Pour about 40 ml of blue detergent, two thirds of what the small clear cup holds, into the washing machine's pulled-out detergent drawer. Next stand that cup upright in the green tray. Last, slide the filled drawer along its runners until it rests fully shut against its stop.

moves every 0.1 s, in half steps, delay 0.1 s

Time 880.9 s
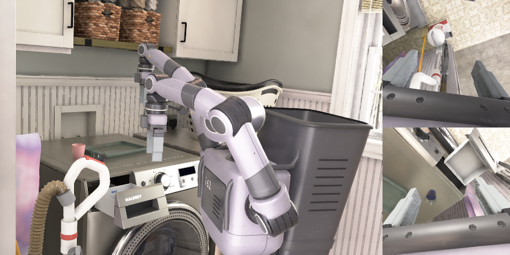C509 R456547658500600500525500403094e505527618 L478573546500600500526500403094e528531494

hold
R497504502498500501500
R491512504498500504500
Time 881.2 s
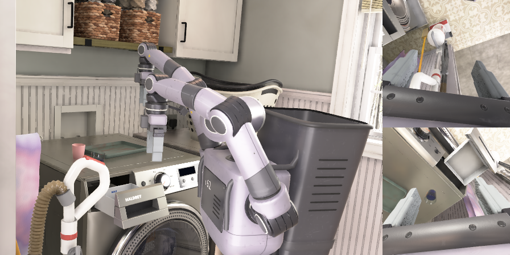C509 R456547658500600500525500403094e505527618 L478573546500600500526500403094e528531494

R481528508497502510500
R468542513497504517500
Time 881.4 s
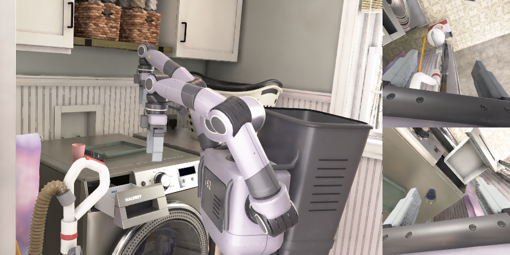C509 R454550659497600499525500403094e505527617 L478573546500600500526500403094e528531494

R457556518495504523500
R446570524492504527500e492504489
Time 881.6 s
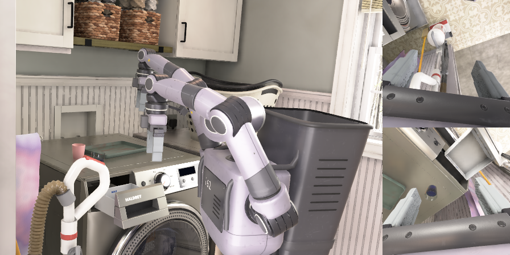C509 R450556661488599497523500403094e505526616 L478573546500600500526500403094e528531494

R438580527492506530500e477510485
R436582528493506532488e464518481
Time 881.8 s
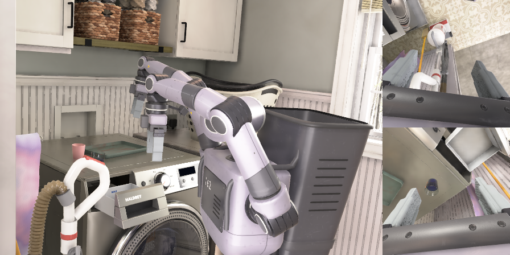C509 R445562663480598495522499402094e505527616 L478573546500600500526500403094e528531494

R438582530494506533500e465520488
R436580531495506535500e476512505
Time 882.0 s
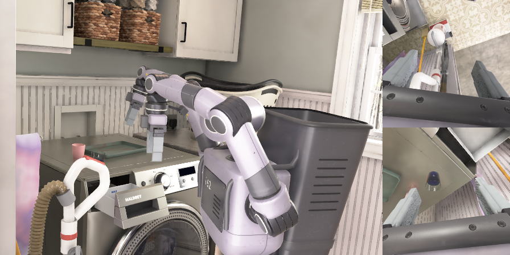C509 R438571666469595493520499402094e501529614 L478573546500600500526500403094e528531494

R438580530494508533500e483506522
R438580530494506533500
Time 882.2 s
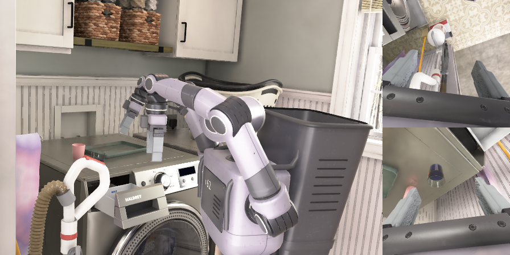C509 R431579670457590492517500402083e498530615 L478573546500600500526500403094e528531494

R445572527496506530500
R453558521497504524500
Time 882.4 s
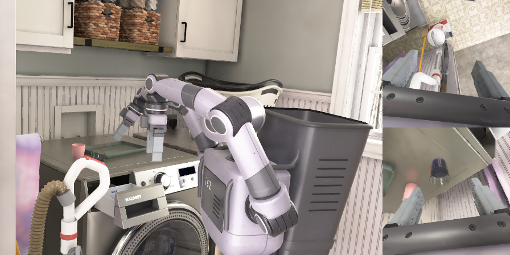C509 R425588673446584492515500401082e496531618 L478573546500600500526500403094e528531494

R466542514498504518500
R478528511499502513500
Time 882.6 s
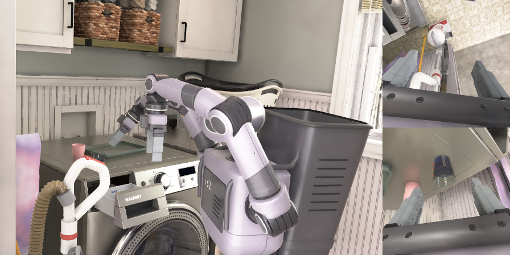C509 R420594675440579492514500401082e494532621 L478573546500600500526500403094e528531494

R489516505
R496504501500500503500
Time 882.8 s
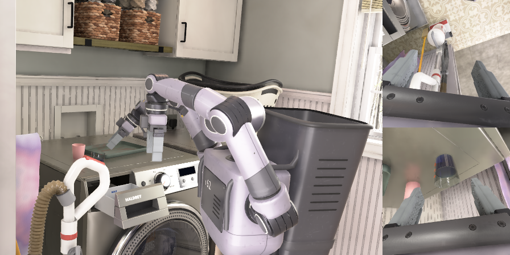C509 R418597676437577492513500401082e494532624 L478573546500600500526500403094e528531494

hold
hold
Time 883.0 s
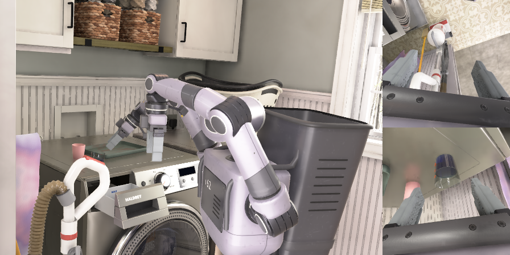C509 R418597676436577492513500401082e493532624 L478573546500600500526500403094e528531494

R499500498500500500497
R494508499498500501500
R486516498500500503500
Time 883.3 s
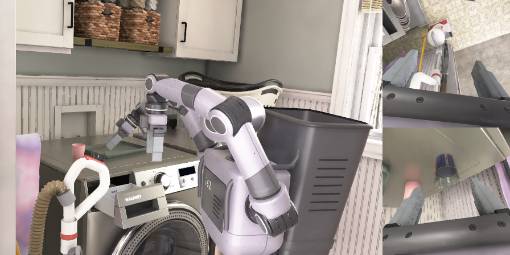C509 R418597676436577492513500401082e494532624 L478573546500600500526500403094e528531494

R476528497499500506500
R470538496499500508500e489508523
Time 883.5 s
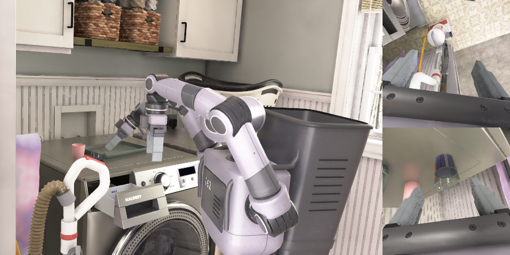C509 R417598676435576492513500401082e493533625 L478573546500600500526500403094e528531494

R468542496499500508500e488510528
R468542496499500508497
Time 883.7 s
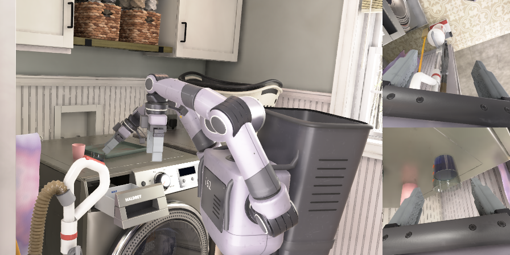C509 R413602675433574491513500401079e491534627 L478573546500600500526500403094e528531494

R468540496499500508500
R469538495499500508497
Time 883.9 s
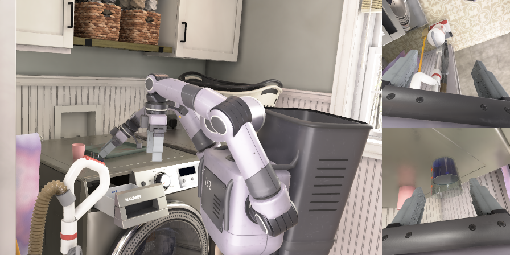C509 R410607675431572491513500401076e490535630 L478573546500600500526500403094e528531494

R475530496499500506500
R483522497501500504497
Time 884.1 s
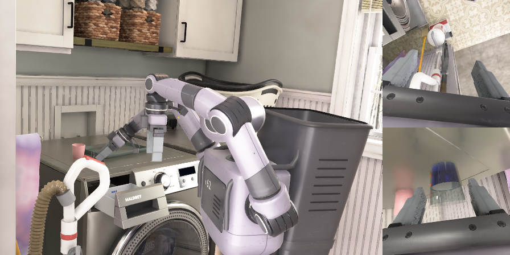C509 R406611674429570491513500401073e488537633 L478573546500600500526500403094e528531494

hold
R499502498500500500497
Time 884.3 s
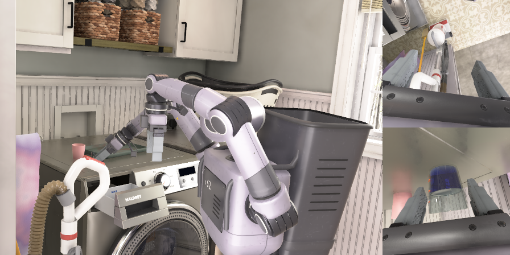C509 R404614674428568491513500401070e486538634 L478573546500600500526500403094e528531494

hold
R500500500500500500497
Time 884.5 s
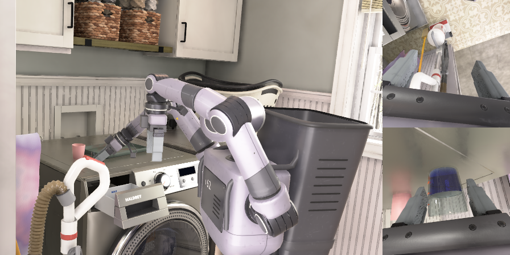C509 R404614674428568491513500401067e486538634 L478573546500600500526500403094e528531494

hold
R500500500498500501497
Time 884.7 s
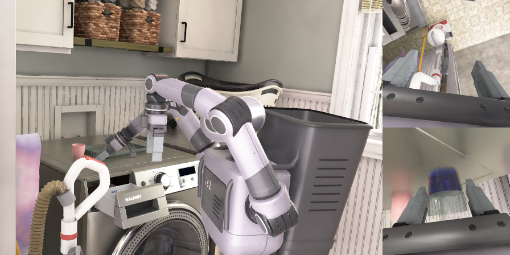C509 R404614674428568491513500401064e486538634 L478573546500600500526500403094e528531494

hold
R500500500500500500497
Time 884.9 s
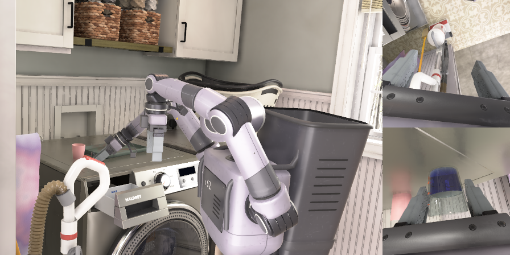C509 R404614674428568491513500401062e486538634 L478573546500600500526500403094e528531494

hold
hold
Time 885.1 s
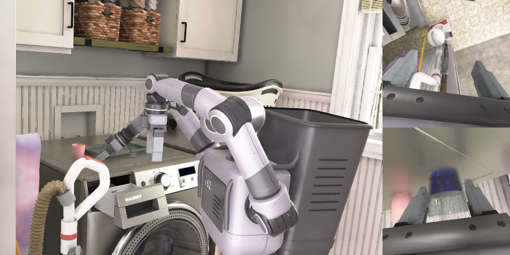C509 R404614674427568490513500401062e486538634 L478573546500600500526500403094e528531494

hold
Re509496513
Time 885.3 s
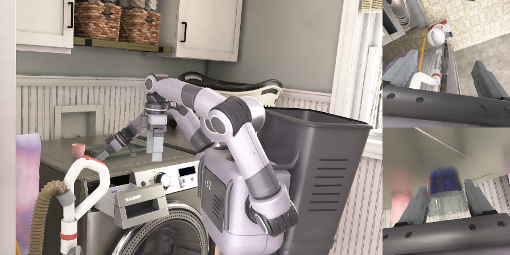C509 R404614674428568491513500401061e486538634 L478573546500600500526500403094e528531494

Re522490531
Re531490544
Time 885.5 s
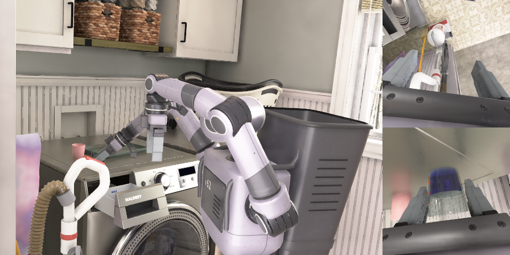C509 R404614674428568491513500401061e487538635 L478573546500600500526500403094e528531494

Re531492547
R502494499e524492530
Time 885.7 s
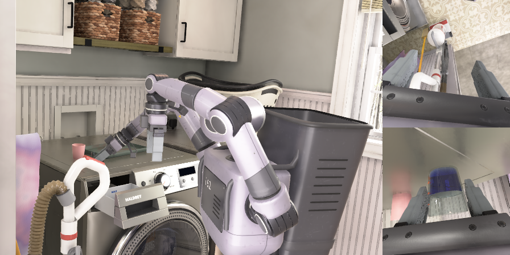C509 R404614674428568491513500401061e492536642 L478573546500600500526500403094e528532494

R503484498e511492502
R511470492e509486474
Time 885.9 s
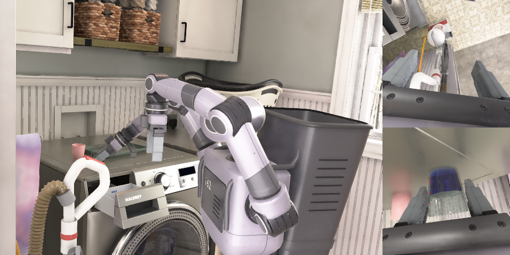C509 R404614674428568491513500401061e493536643 L478573546500600500526500403094e528531494

R524454485501498494500e516478457
R542456470502494486500
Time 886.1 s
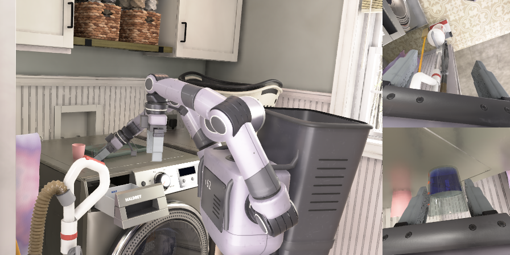C509 R405611673428568490513500401061e494535641 L478573546500600500526500403094e528531494

R565474449505490477500
R577494436505488469500
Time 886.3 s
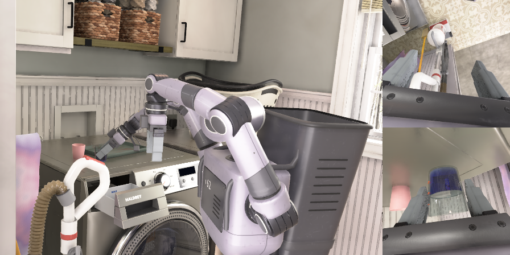C509 R410606670431572490515500401061e496532635 L478573546500600500526500403094e528531494

R583508431506486467500
R585516430507486465500
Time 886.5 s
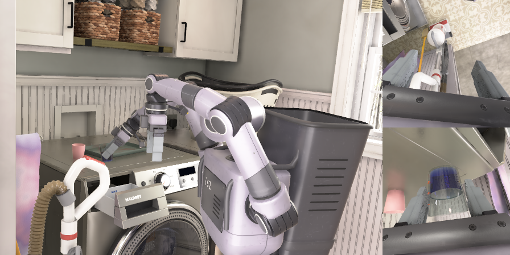C509 R418605664439579489519500402061e499529626 L478573546500600500526500403094e528531494

R582516432509486464500e521498419
R582514432511486463500
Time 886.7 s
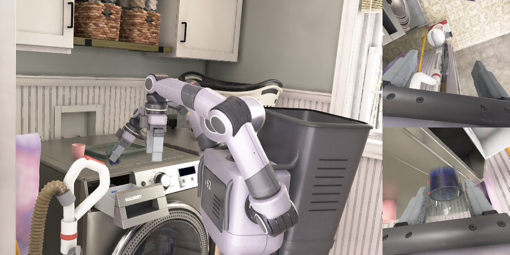C509 R427606656450586488524500403061e501528617 L478573546500600500526500403094e528531494

R579514432510486466500
R574514438510486469500
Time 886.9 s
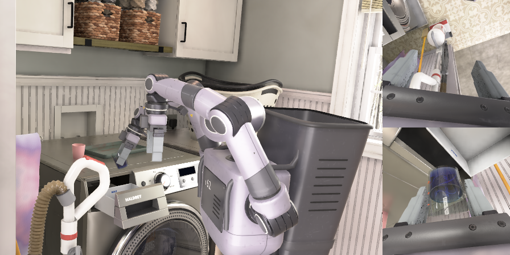C509 R435607649462592489529500404061e503529608 L478573546500600500526500403094e528531494

R564512445509488471500
R547508459507492478500e520508459
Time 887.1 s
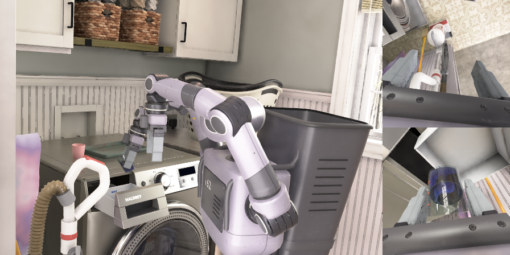C509 R443609642474596491533501406061e506530599 L478573546500600500526500403094e528531494

R530506474504494485500e517500483
R517504486501496492500e512498496
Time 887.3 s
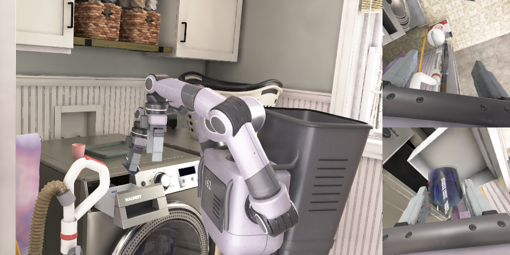C509 R448610637482598493536501407061e508531594 L478573546500600500526500403094e528531494

hold
hold
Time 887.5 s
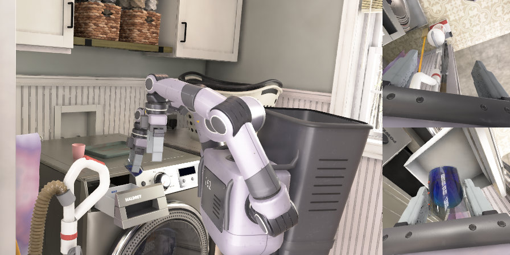C509 R451610636486599494538500407061e509531594 L478573546500600500526500403094e528532494

R500498500
hold
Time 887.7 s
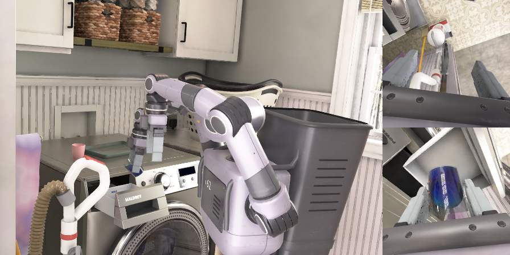C509 R451610635486599494538500407061e509531594 L478573546500600500526500403094e528532494

R500502500500500497500
R500510500504500492500e491502501
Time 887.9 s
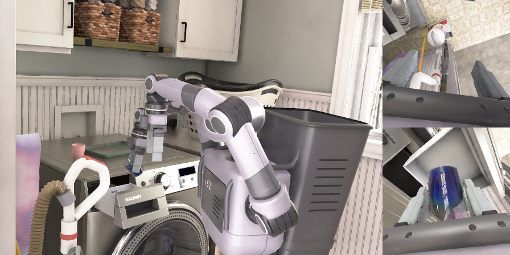C509 R451610636486599494538500407061e509531594 L478573546500600500526500403094e528532494

R501518502507500485500e480508499
R504528502509500479500e469514498
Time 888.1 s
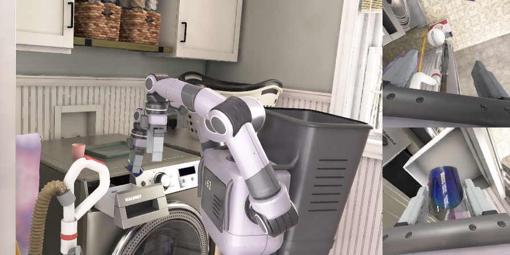C509 R451611636488599495538500407061e508531594 L478573546500600500526500403094e528532494

R504534502511500475500e460518496
R503534500510500473500
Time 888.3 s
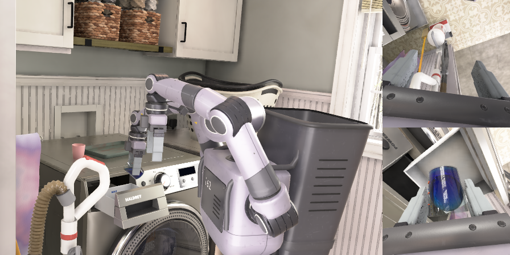C509 R451615636498600499538500407061e503534593 L478573546500600500526500403094e528531494

R503530500510500473500e459524495
R503524500510500476500e464522498
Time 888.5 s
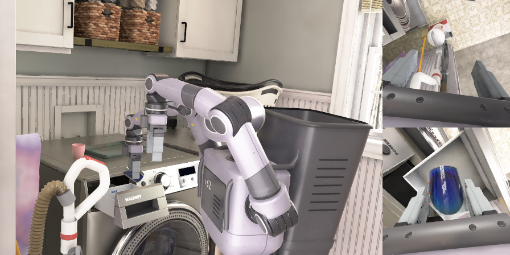C509 R451617636506600502538500407061e501535593 L478573546500600500526500403094e528531494

R503516500509500479500e471516501
R502508499508500480500e475514503
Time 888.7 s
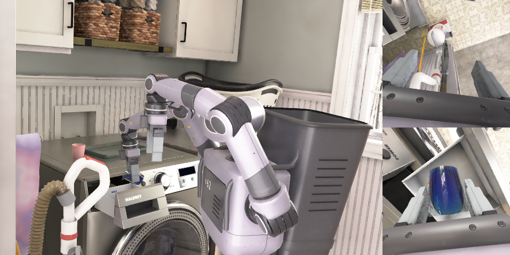C509 R452620636515599506538500407061e497538593 L478573546500600500526500403094e528531494

R500502500509500481500e477516499
R500498500507500483500
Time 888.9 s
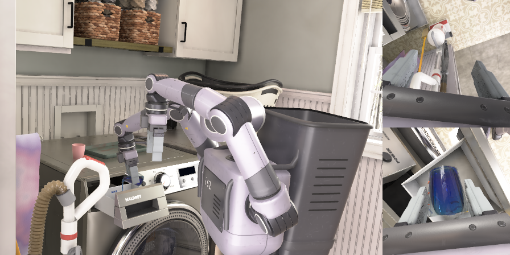C509 R452621636523597509538500407061e494539593 L478573546500600500526500403094e528531494

R500496500506500484500
R500494500507500485500
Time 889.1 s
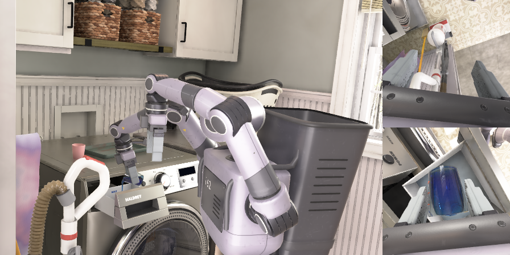C509 R452621636529595512538500407061e492541592 L478573546500600500526500403094e528531494

R500494500506500488500
R500496500505500489500
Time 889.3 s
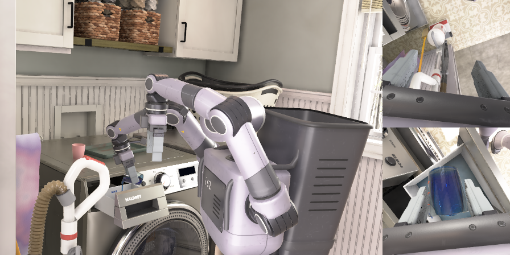C509 R452621636534593514538500407061e490543592 L478573546500600500526500403094e528531494

R500496500501500492500
R500498500501500494500
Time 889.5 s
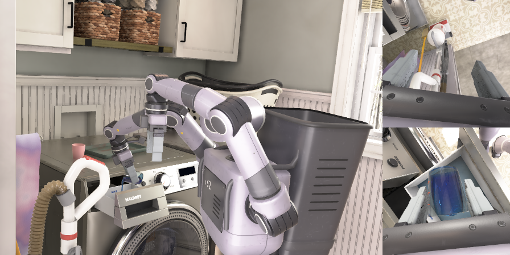C509 R452620636538591516538500407061e488544592 L478573546500600500526500403094e528531494

hold
hold
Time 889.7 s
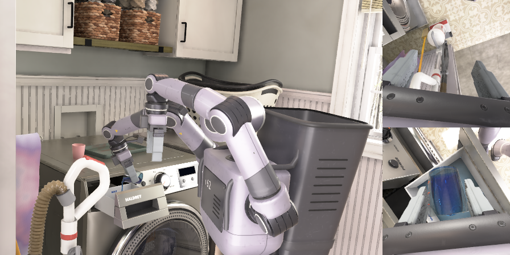C509 R452620636540590516538500407061e487545592 L478573546500600500526500403094e528531494

hold
hold
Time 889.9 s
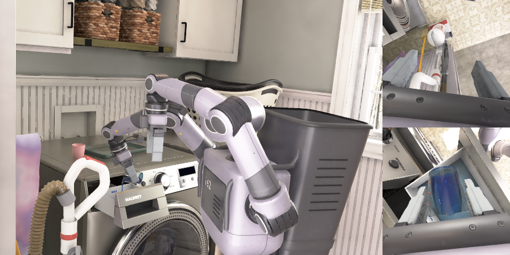C509 R452620636540590516538500407061e487545592 L478573546500600500526500403094e528531494

hold
hold
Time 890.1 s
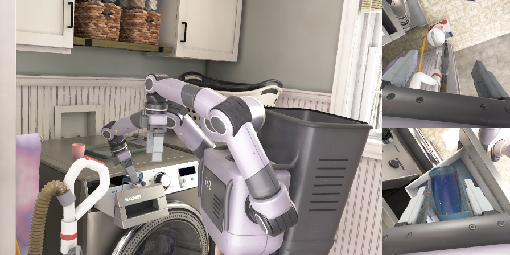C509 R452620636540590516538500407061e487545592 L478573546500600500526500403094e528531494

hold
hold
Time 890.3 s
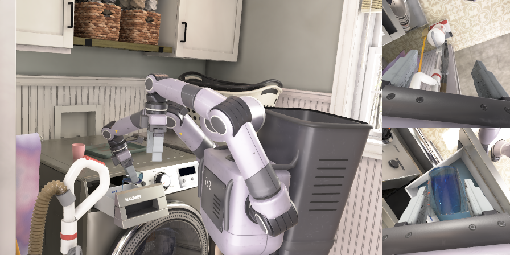C509 R452620636540590516538500407061e487545592 L478573546500600500526500403094e528531494

hold
hold
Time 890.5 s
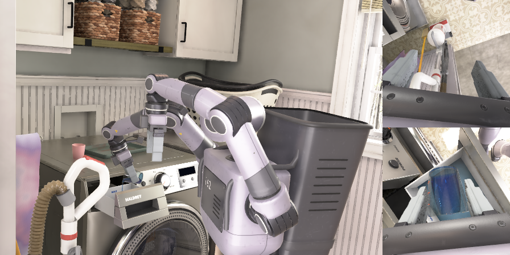C509 R452620636540590516538500407061e487545592 L478573546500600500526500403094e528531494

hold
hold
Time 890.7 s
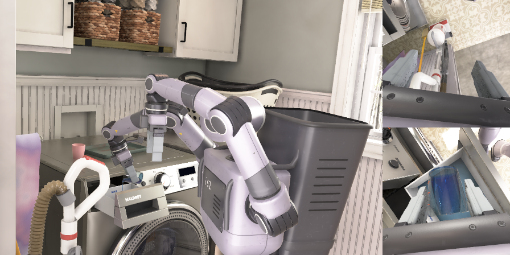C509 R452620636540590516538500407061e487545592 L478573546500600500526500403094e528531494

hold
hold
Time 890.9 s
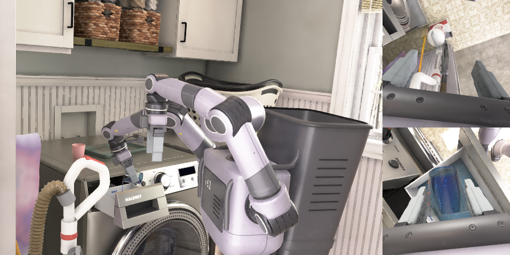C509 R452620636540590516538500407061e487545592 L478573546500600500526500403094e528531494

R500496500500500503500
R501490502497500507500
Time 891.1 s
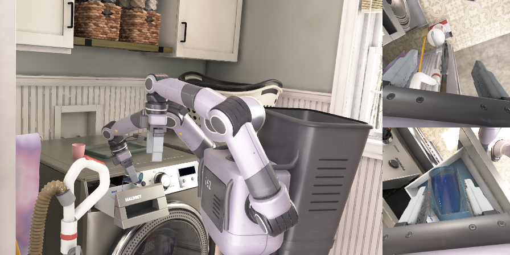C509 R452620636540590516538500407061e487545592 L478573546500600500526500403094e528531494

R500480503493500515500
R498470504491500521500
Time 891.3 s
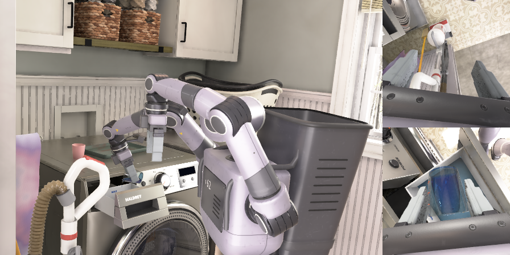C509 R452619636538591516538500407061e489544592 L478573546500600500526500403094e528531494

R498460504488500528500e549458514
R498456504487500534500e560454519
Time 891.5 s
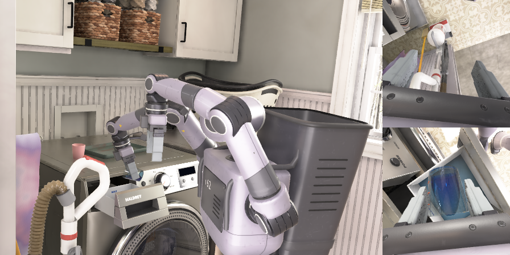C509 R452616636531594512538500407061e492541592 L478573546500600500526500403094e528531494

R496454505487500536500
R493454507485500535500
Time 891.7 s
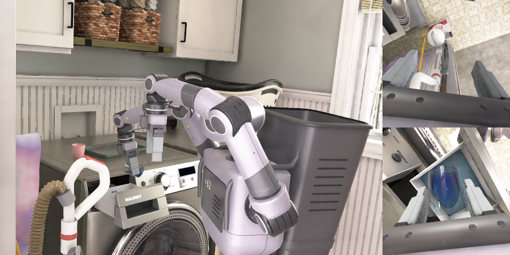C509 R451611637519598508538500407061e498536594 L478573546500600500526500403094e528531494

R489456515485504535500
R484462526485506535500
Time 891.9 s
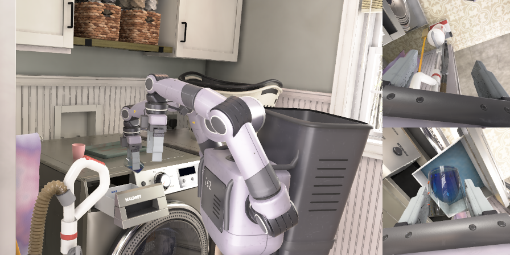C509 R451606637506600503538500407061e505532596 L478573546500600500526500403094e528531494

R476470539487510534500e515488521
R469478554489514533500e490498514
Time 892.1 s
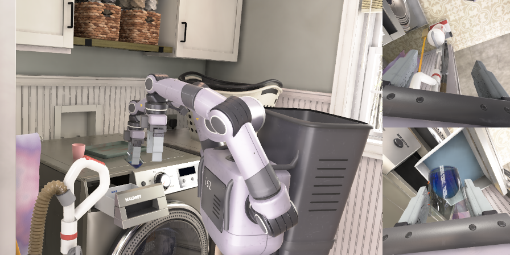C509 R449602640493600497536500407061e509529600 L478573546500600500526500403094e528531494

R461488569490520531500e469504519
R454494584492524530500e465502540
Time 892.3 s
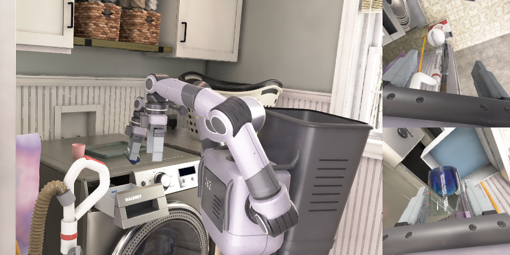C509 R446600646480598493531500405061e508528601 L478573546500600500526500403094e528532494

R451500596495526528500e454508550
R449506600497528527500e454510557
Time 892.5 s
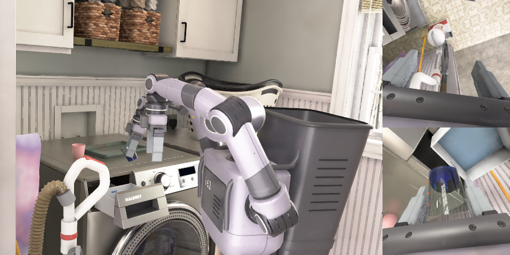C509 R441599655469595492522500403061e504529606 L478573546500600501526500403094e528531494

R445508603499528526500e461510567
R446508604499528526500e469510574
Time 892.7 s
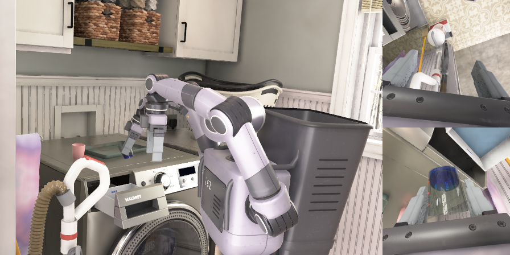C509 R436599665459591495512500401061e499530612 L478573546500600500526500403094e528531494

R445506605499530526500e472514574
R443506607501530526500e472518571
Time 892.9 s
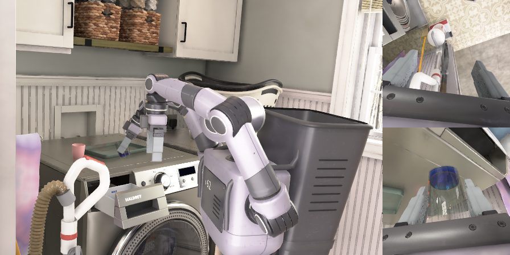C509 R430600677450587499502500400061e496531620 L478573546500600501526500403094e528532494

R442506605504530527500e473522569
R444506604505528524500e473526566
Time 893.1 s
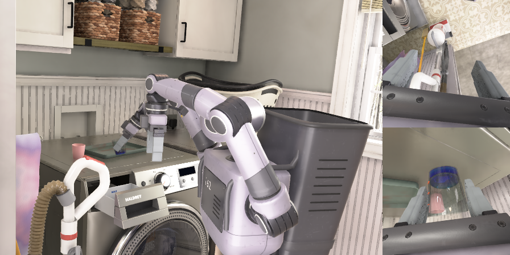C509 R423601691441580507488500401061e491534631 L478573546500600501526500403094e528531494

R445504603505528521500e471534562
R445504603504528519500
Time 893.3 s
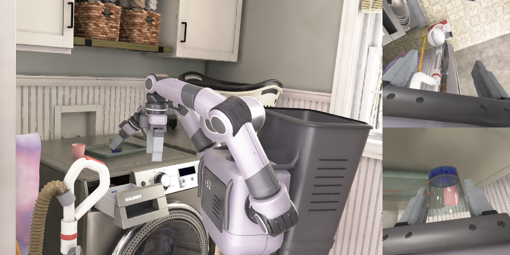C509 R418602700437576513481500402061e490536635 L478573546500600501526500403094e528531494

R445502603503530515500
R449504600504528509500
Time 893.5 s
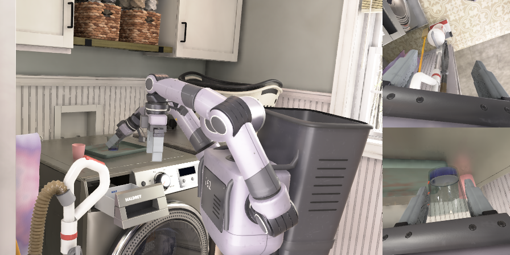C509 R412603714433571522468500405061e483544644 L478573546500600500526500403094e528531494

R455508588503524505500
R465514569501518502500
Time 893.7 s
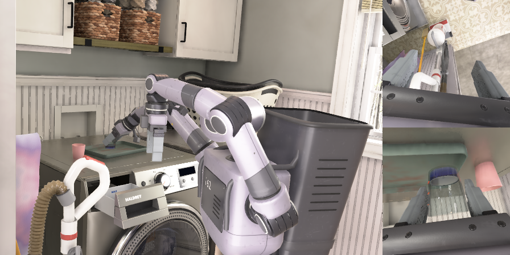C509 R408603722434569529460500408061e481548646 L478573546500600501526500403094e528531494

R477516543501512502500
R487516524
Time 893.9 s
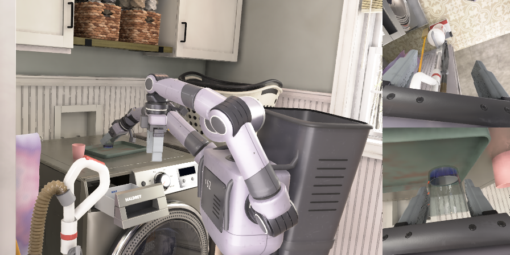C509 R404604730435569534454500411061e477555651 L478573546500600500526500403094e528531494

R494510509
hold
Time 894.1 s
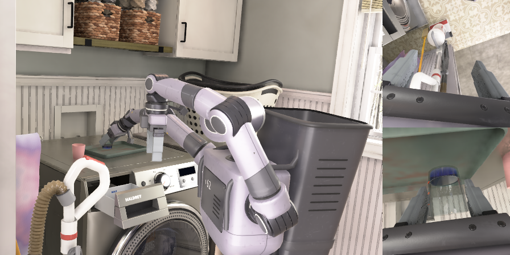C509 R403606733436568535452501412061e476558653 L478573546500600500526500403094e528531494

hold
hold
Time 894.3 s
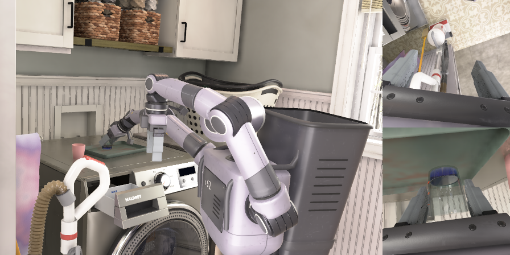C509 R402607733436568535452500412061e476558653 L478573546500600500526500403094e528531494

hold
R499508498
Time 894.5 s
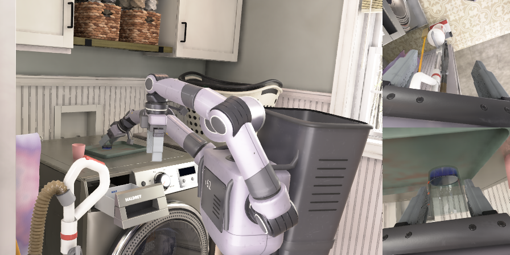C509 R402607733436568535452500412061e476558653 L478573546500600500526500403094e528531494

R499518498
R500526500
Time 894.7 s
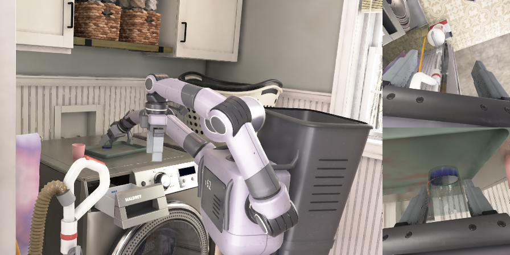C509 R402608733436568535452500412061e475559653 L478573546500600500526500403094e528531494

R501528502
R500524500
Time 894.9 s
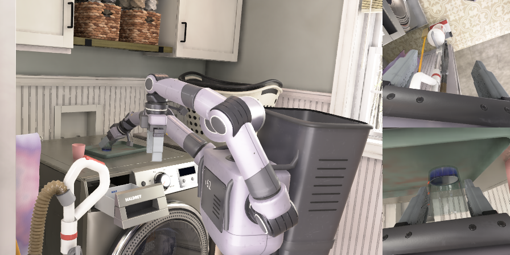C509 R402611733436568535452500412061e475559653 L478573546500600500526500403094e528531494

R500516500500500500521
R500508500
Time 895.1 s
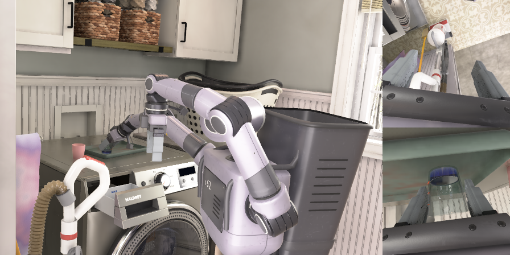C509 R402613733436568535452500412061e475560654 L478573546500600500526500403094e528531494

hold
hold
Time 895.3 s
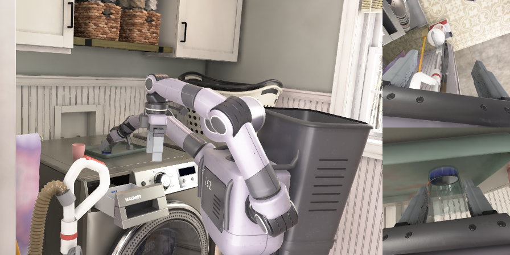C509 R402613733436568536452501412061e475560654 L478573546500600500526500403094e528531494

hold
hold
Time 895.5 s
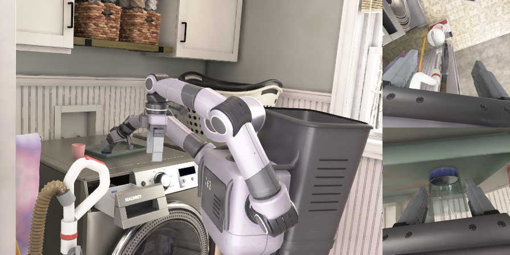C509 R402613733436568535452500412079e475560654 L478573546500600500526500403094e528531494

hold
hold
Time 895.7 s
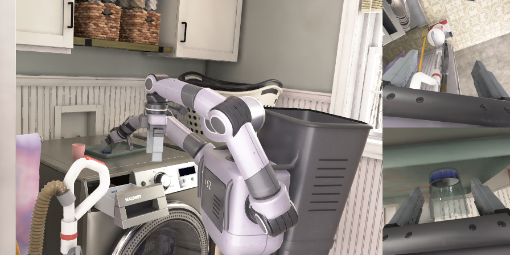C509 R402614733436568535452500412082e475560654 L478573546500600500526500403094e528531494

hold
R507494495
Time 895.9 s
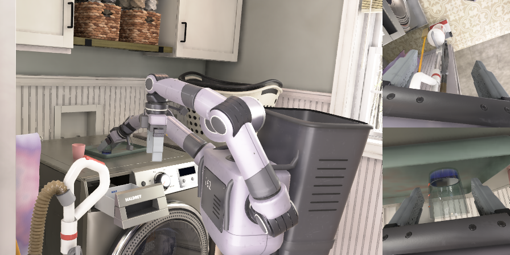C509 R402614733436568535452500412082e475560654 L478573546500600500526500403094e528531494

R516486491
R530474484
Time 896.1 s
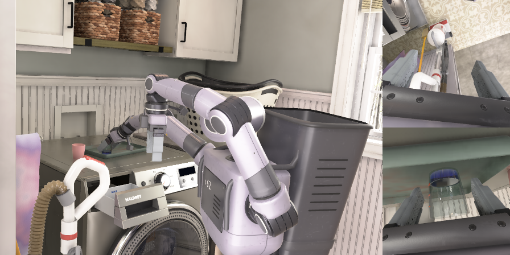C509 R403613733436568535452500412082e475559653 L478573546500600500526500403094e528531494

R544466476e530444476
R557460467499500498500e537434466
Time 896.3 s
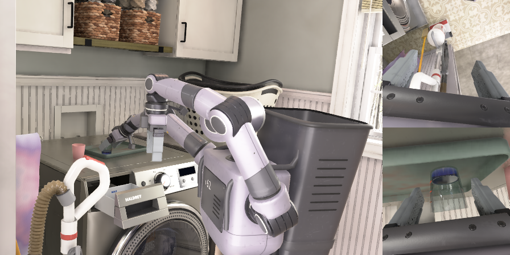C509 R406611731436568535452500412082e477555651 L478573546500600500526500403094e528531494

R564458459498500497500e538436456
R565466446496500491500e531446444
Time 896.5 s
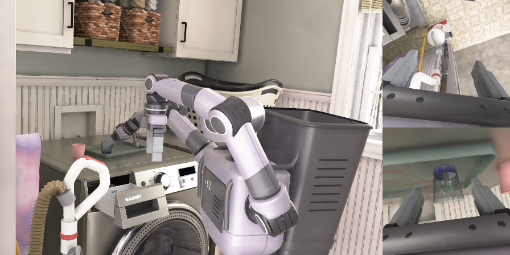C509 R412607728436568535452500412082e481548648 L478573546500600500526500403094e528531494

R566476434491500484500e523456432
R563488419488500479500e512470423
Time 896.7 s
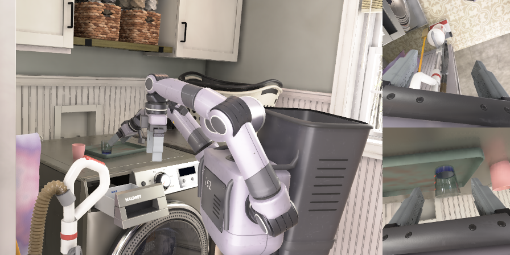C509 R419603722437570534452500412082e485542642 L478573546500600500526500403094e528531494

R557498415487500475500e507478424
R535504446492500481500e518480463
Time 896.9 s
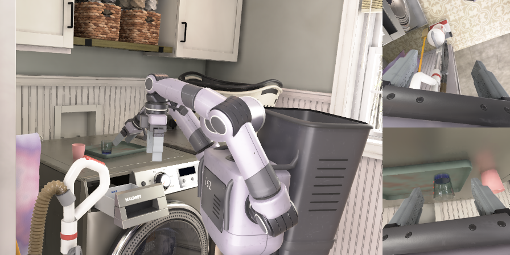C509 R425601714442576531452500412082e486538634 L478573546500600500526500403094e528531494

R513502481e532478507
Re538480529
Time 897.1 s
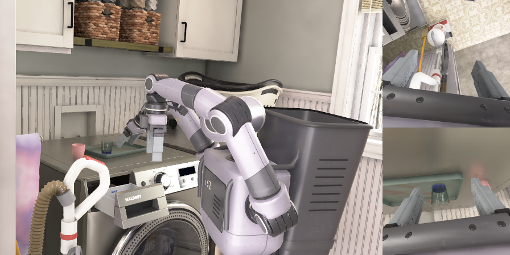C509 R430601707448581529452501412082e490535630 L478573545500600501526500403094e528531494

Re539480534
Re536484533
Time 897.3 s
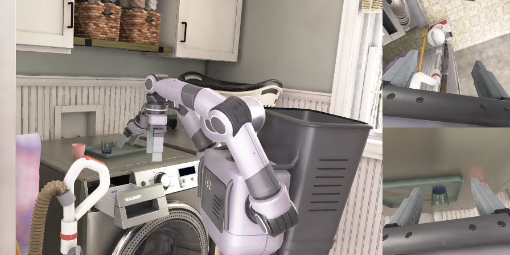C509 R430601707449581528452500412082e493533632 L478573546500600500526500403094e528532494

Re536486533
R510502486497500495460e534486517
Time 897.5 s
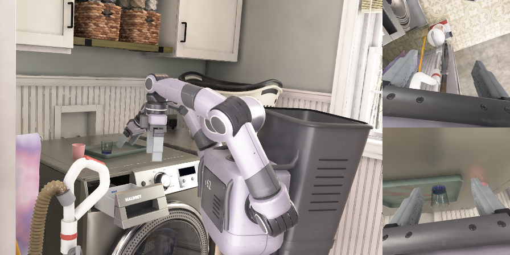C509 R430601707449581528452500412082e497532635 L478573546500600501526500403094e528531494

R532504448491500484460e524484475
R552504414486500473460e512484437
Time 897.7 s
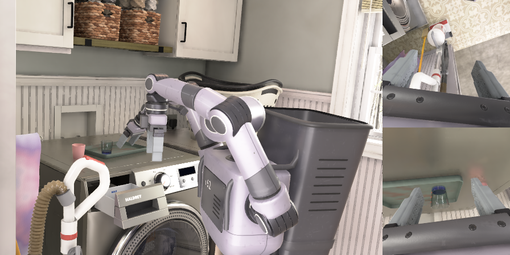C509 R431601706450582527452500412082e500530638 L478573546500600500526500403094e528531494

R560504398484500470500e508488421
R561508400482500468460e507492424
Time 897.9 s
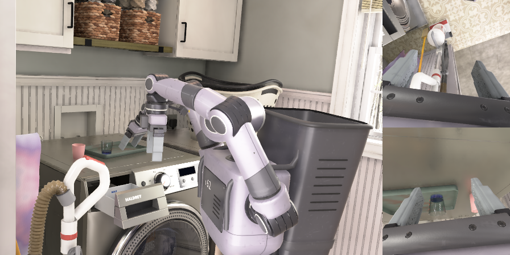C509 R437602694460589522452500412058e503528627 L478573546500600500526500403094e528532494

R561510403482500468460e508496428
R561508400482500468460e510498431
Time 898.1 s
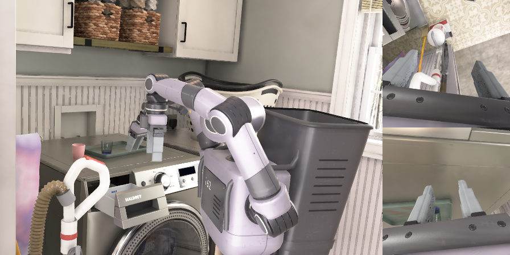C509 R442602687467593518452500412042e503527623 L478573546500600500526500403094e528532494

R561506400482500468460e513502435
R561508400482500468460e513504439
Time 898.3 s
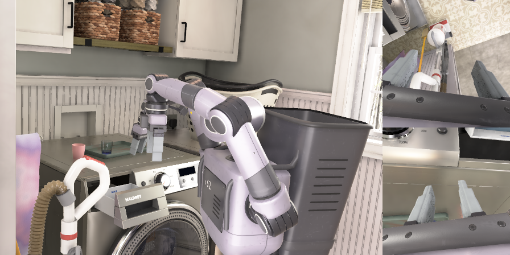C509 R449603676478597513452501412042e504527616 L478573546500600500526500403094e528531494

R561508400482500468473e514506441
R561506400481500469500e517508444
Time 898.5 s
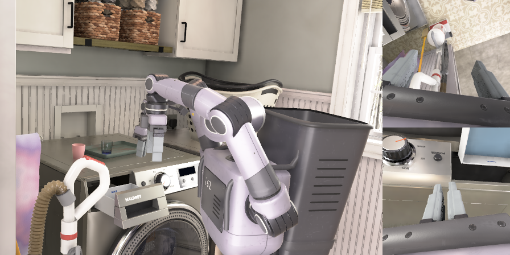C509 R455604666489599507452501412000e506527609 L478573546500600500526500403094e528531494

R561506400481498469500e517510448
R560508401482498468500e519510450
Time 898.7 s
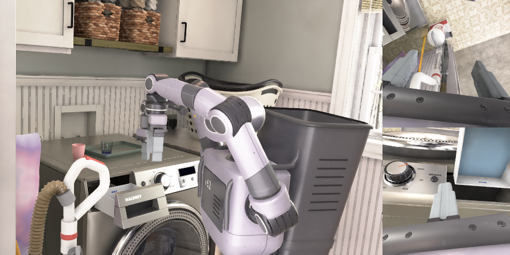C509 R462604655500600501452501412000e508528603 L478573546500600500526500403094e528531494

R561508400482500468500e525506460
R560508401482500471500e536496482
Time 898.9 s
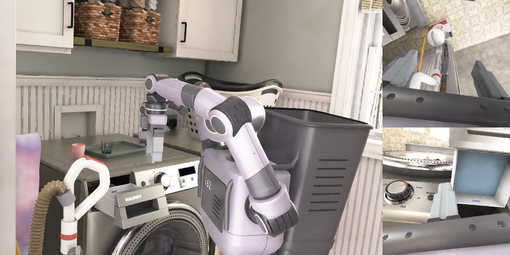C509 R468605645511599495453501412000e510529597 L478573546500600500526500403094e528531494

R558514405482500471500e537490496
R550528418484500474500e522494504
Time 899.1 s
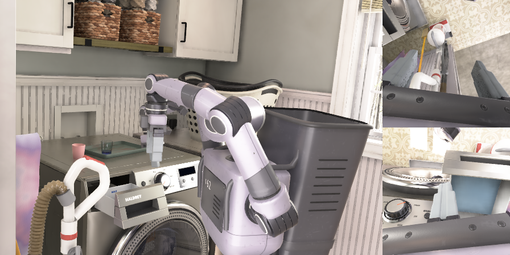C509 R475606634522597489453501412000e514529595 L478573546500600500526500403094e528531494

R535552438489500481500e495500503
R521568463492500489500e471506501
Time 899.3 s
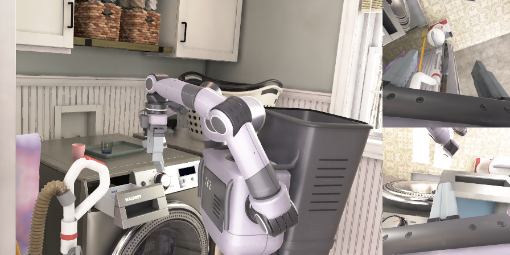C509 R480609625531594484453501412000e517528595 L478573546500600500526500403094e528531494

R508570484e457514494
R499560496e457518494
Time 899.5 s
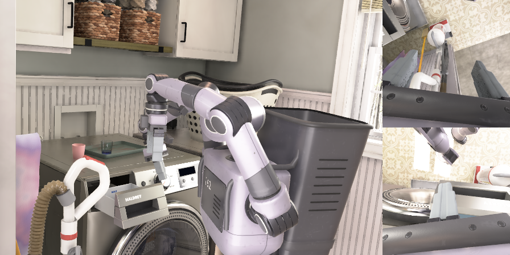C509 R483616621535592482453501412000e514529594 L478573546500600500526500403094e528531494

R497542500e468512500
R500524500
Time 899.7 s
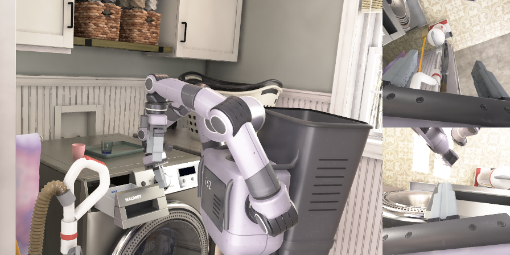C509 R483623620536591481453500412000e509531594 L478573546500600500526500403094e528531494

R500510500500500500500
hold
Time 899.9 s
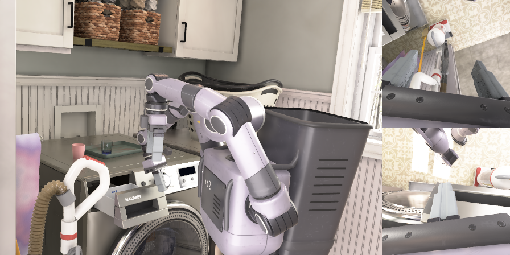C509 R483625620536591481453500412000e507531594 L478573546500600500526500403094e528531494

hold
hold
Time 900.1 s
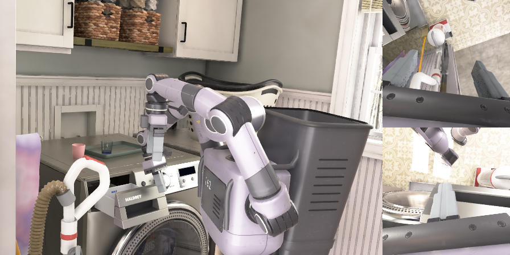C509 R483626620536591481453500412000e507532594 L478573546500600500526500403094e528531494

R493500507
R484500516502500503500e486508498
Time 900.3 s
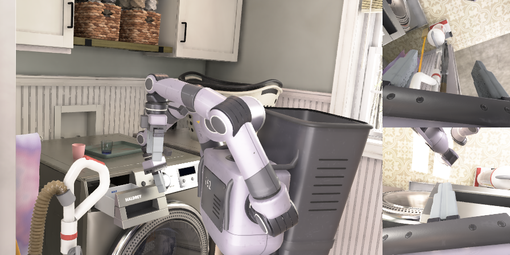C509 R483626620536591481453500412000e507532594 L478573546500600500526500403094e528531494

R477500523503500505500e480514489
R472498527502500506500e478514496
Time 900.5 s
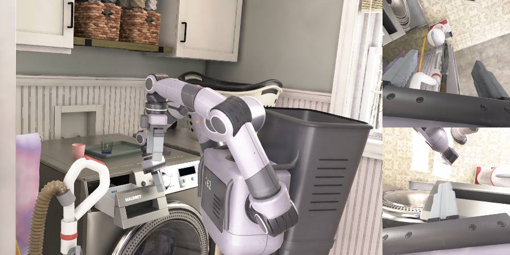C509 R481626622535592481453500412000e505532594 L478573546500600500526500403094e528531494

R464500533502500506500e467518499
R456500541503500508500e462518505
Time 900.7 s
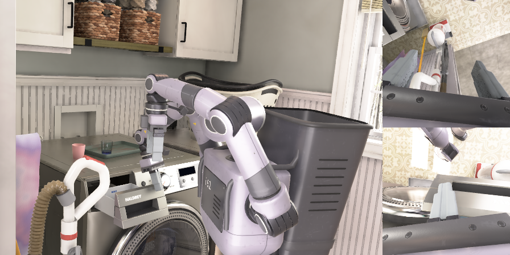C509 R478626625533593482453500412000e503534593 L478573545500600501526500403094e528531494

R447502550506500508500e459516515
R442502556507500510500e453520516
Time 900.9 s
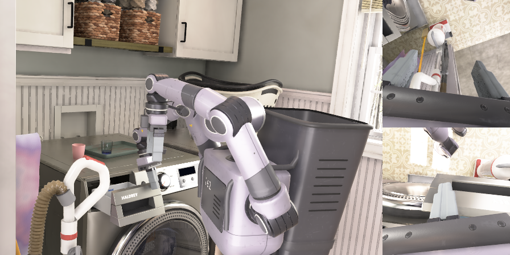C509 R474626629531594483453500412000e499536594 L478573546500600500526500403094e528532494

R442502556505500511500e455520520
R442502556505500511500
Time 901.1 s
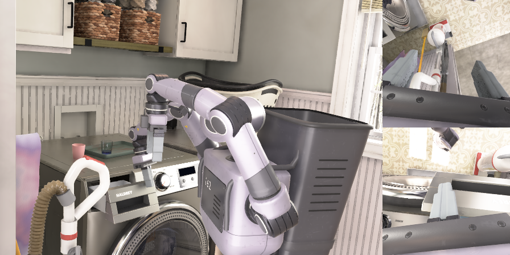C509 R467626635527595485453500412000e494538596 L478573546500600500526500403094e528531494

R442502556506500513500e459522525
R442502556505500511500e458526520
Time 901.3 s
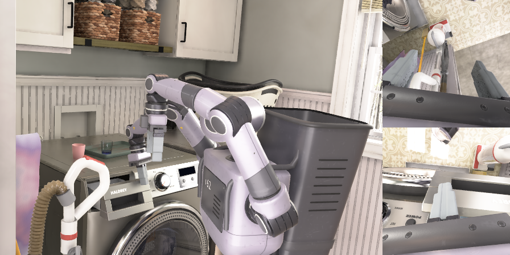C509 R461626641524596487453500412000e489540599 L478573546500600500526500403094e528531494

R445502551507500510500e458532517
R452502546506500508500e466528517
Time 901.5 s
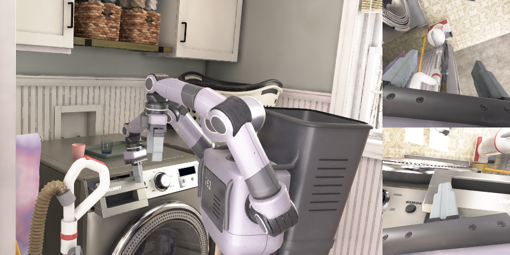C509 R455626647520597489453500412000e485543601 L478573546500600500526500403094e528531494

R464502533503500505500
R476500522501500504500
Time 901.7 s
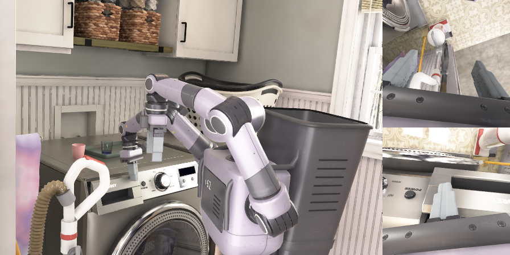C509 R449626654517598491453500412000e479547604 L478573546500600500526500403094e528532494

R483500517
R484500516
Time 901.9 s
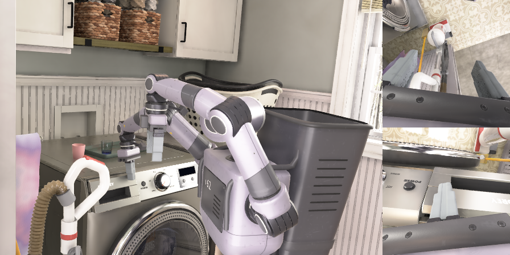C509 R447626655516598491453500412000e479547605 L478573546500600500526500403094e528532494

R486500515
R486500512
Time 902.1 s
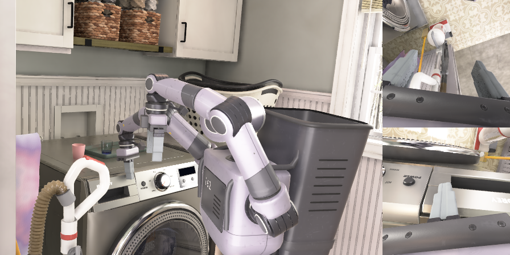C509 R445626657515598491453500412000e478547607 L478573546500600500526500403094e528532494

R488500511
hold
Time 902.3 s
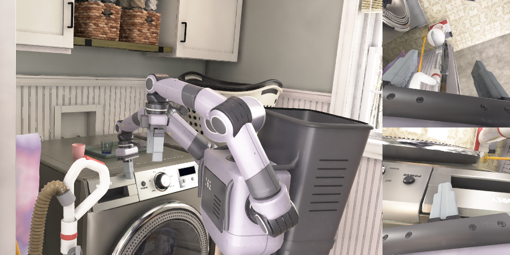C509 R445626657516598490452499412000e477548608 L479573545500600501526501403094e528532494

hold
R495498506
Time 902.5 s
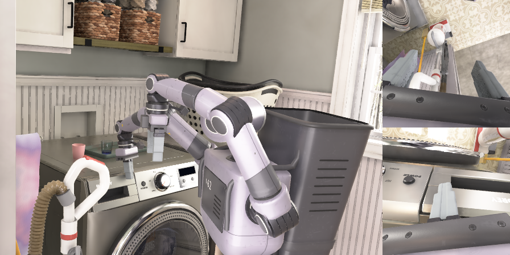C509 R445626657517598490452499412000e477548609 L479573545500600501526501403094e528532494

R502494499505500504540
R516486484505500504540
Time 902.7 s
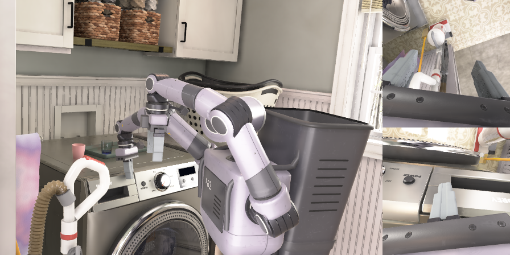C509 R445626657517598490452499412000e477548608 L479573545500600501526500403094e528532494

R532474470502500503540
R544456459501500502540e548470456
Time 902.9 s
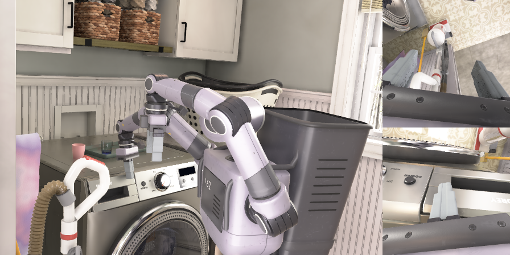C509 R446625656516598492452500412000e479547606 L478573546500600500526500403094e528532494

R544442459500500500540e555468456
R538442463499500498540e549474462
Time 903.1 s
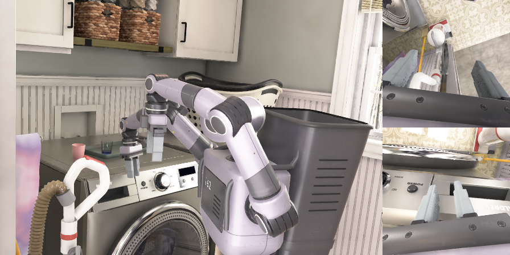C509 R451621652515599492452500412040e483544601 L478573546500600500526500403094e528532494

R529450472499500498540e538482471
R521464481500500500514e528488480
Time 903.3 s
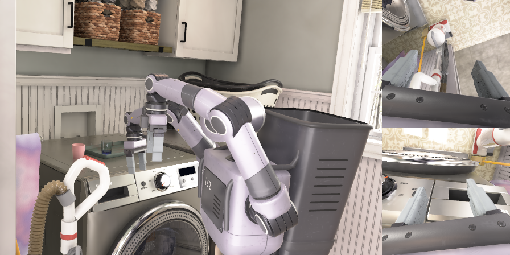C509 R456613647515599492452500412092e491540595 L478573546500600500526500403094e528531494

R512478489
hold
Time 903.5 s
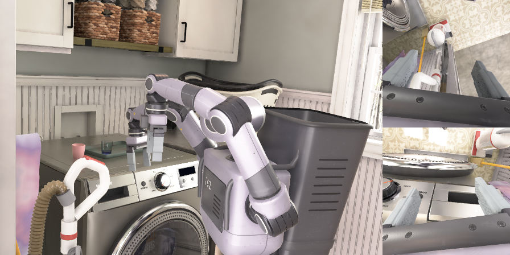C509 R457610645515599492452500412094e492540594 L478573546500600500526500403094e528531494

R502498499
hold
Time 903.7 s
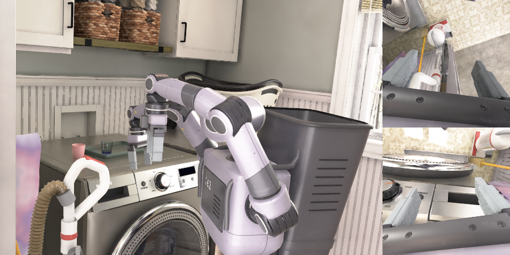C509 R458609645515599492452500412094e493539593 L478573546500600500526500403094e528531494

R500500500
hold
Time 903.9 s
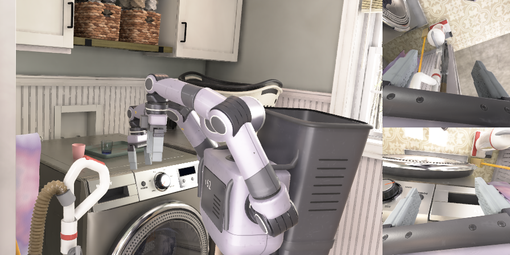C509 R458609645515599492452500412094e493539593 L478573546500600500526500403094e528531494

hold
hold
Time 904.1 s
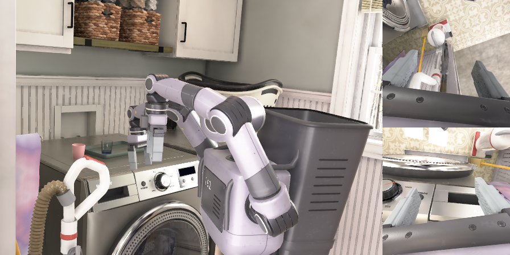C509 R458609645515599492452500412094e493539593 L478573546500600500526500403094e528531494

hold
hold
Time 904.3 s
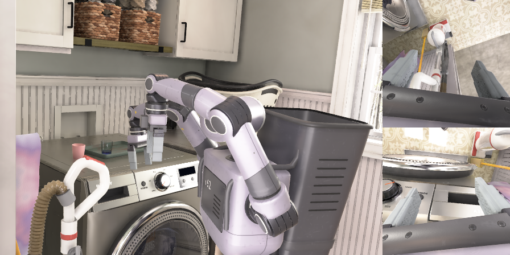C509 R458609645515599492452500412094e493539593 L478573546500600500526500403094e528531494

hold
hold
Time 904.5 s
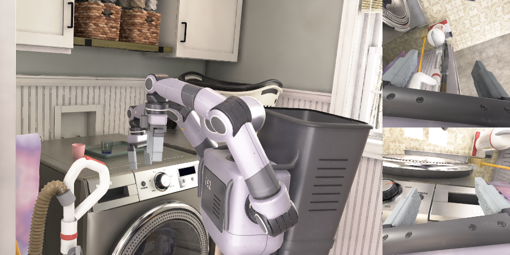C509 R458609645515599492452500412094e493539593 L478573546500600500526500403094e528531494

hold
hold
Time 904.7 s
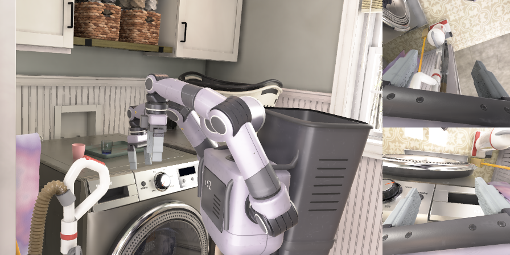C509 R458609645515599492452500412094e493539593 L478573546500600500526500403094e528531494

hold
hold
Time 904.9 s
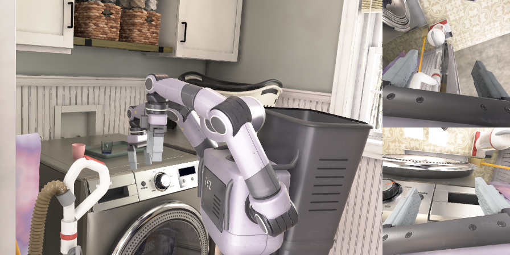C509 R458609645515599492452500412094e493539593 L478573546500600500526500403094e528531494

hold
hold
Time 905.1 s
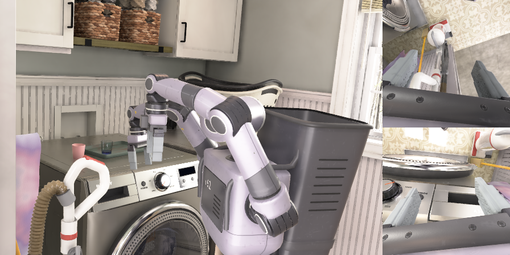C509 R458609645515599492452500412094e493539593 L478573546500600500526500403094e528531494

done
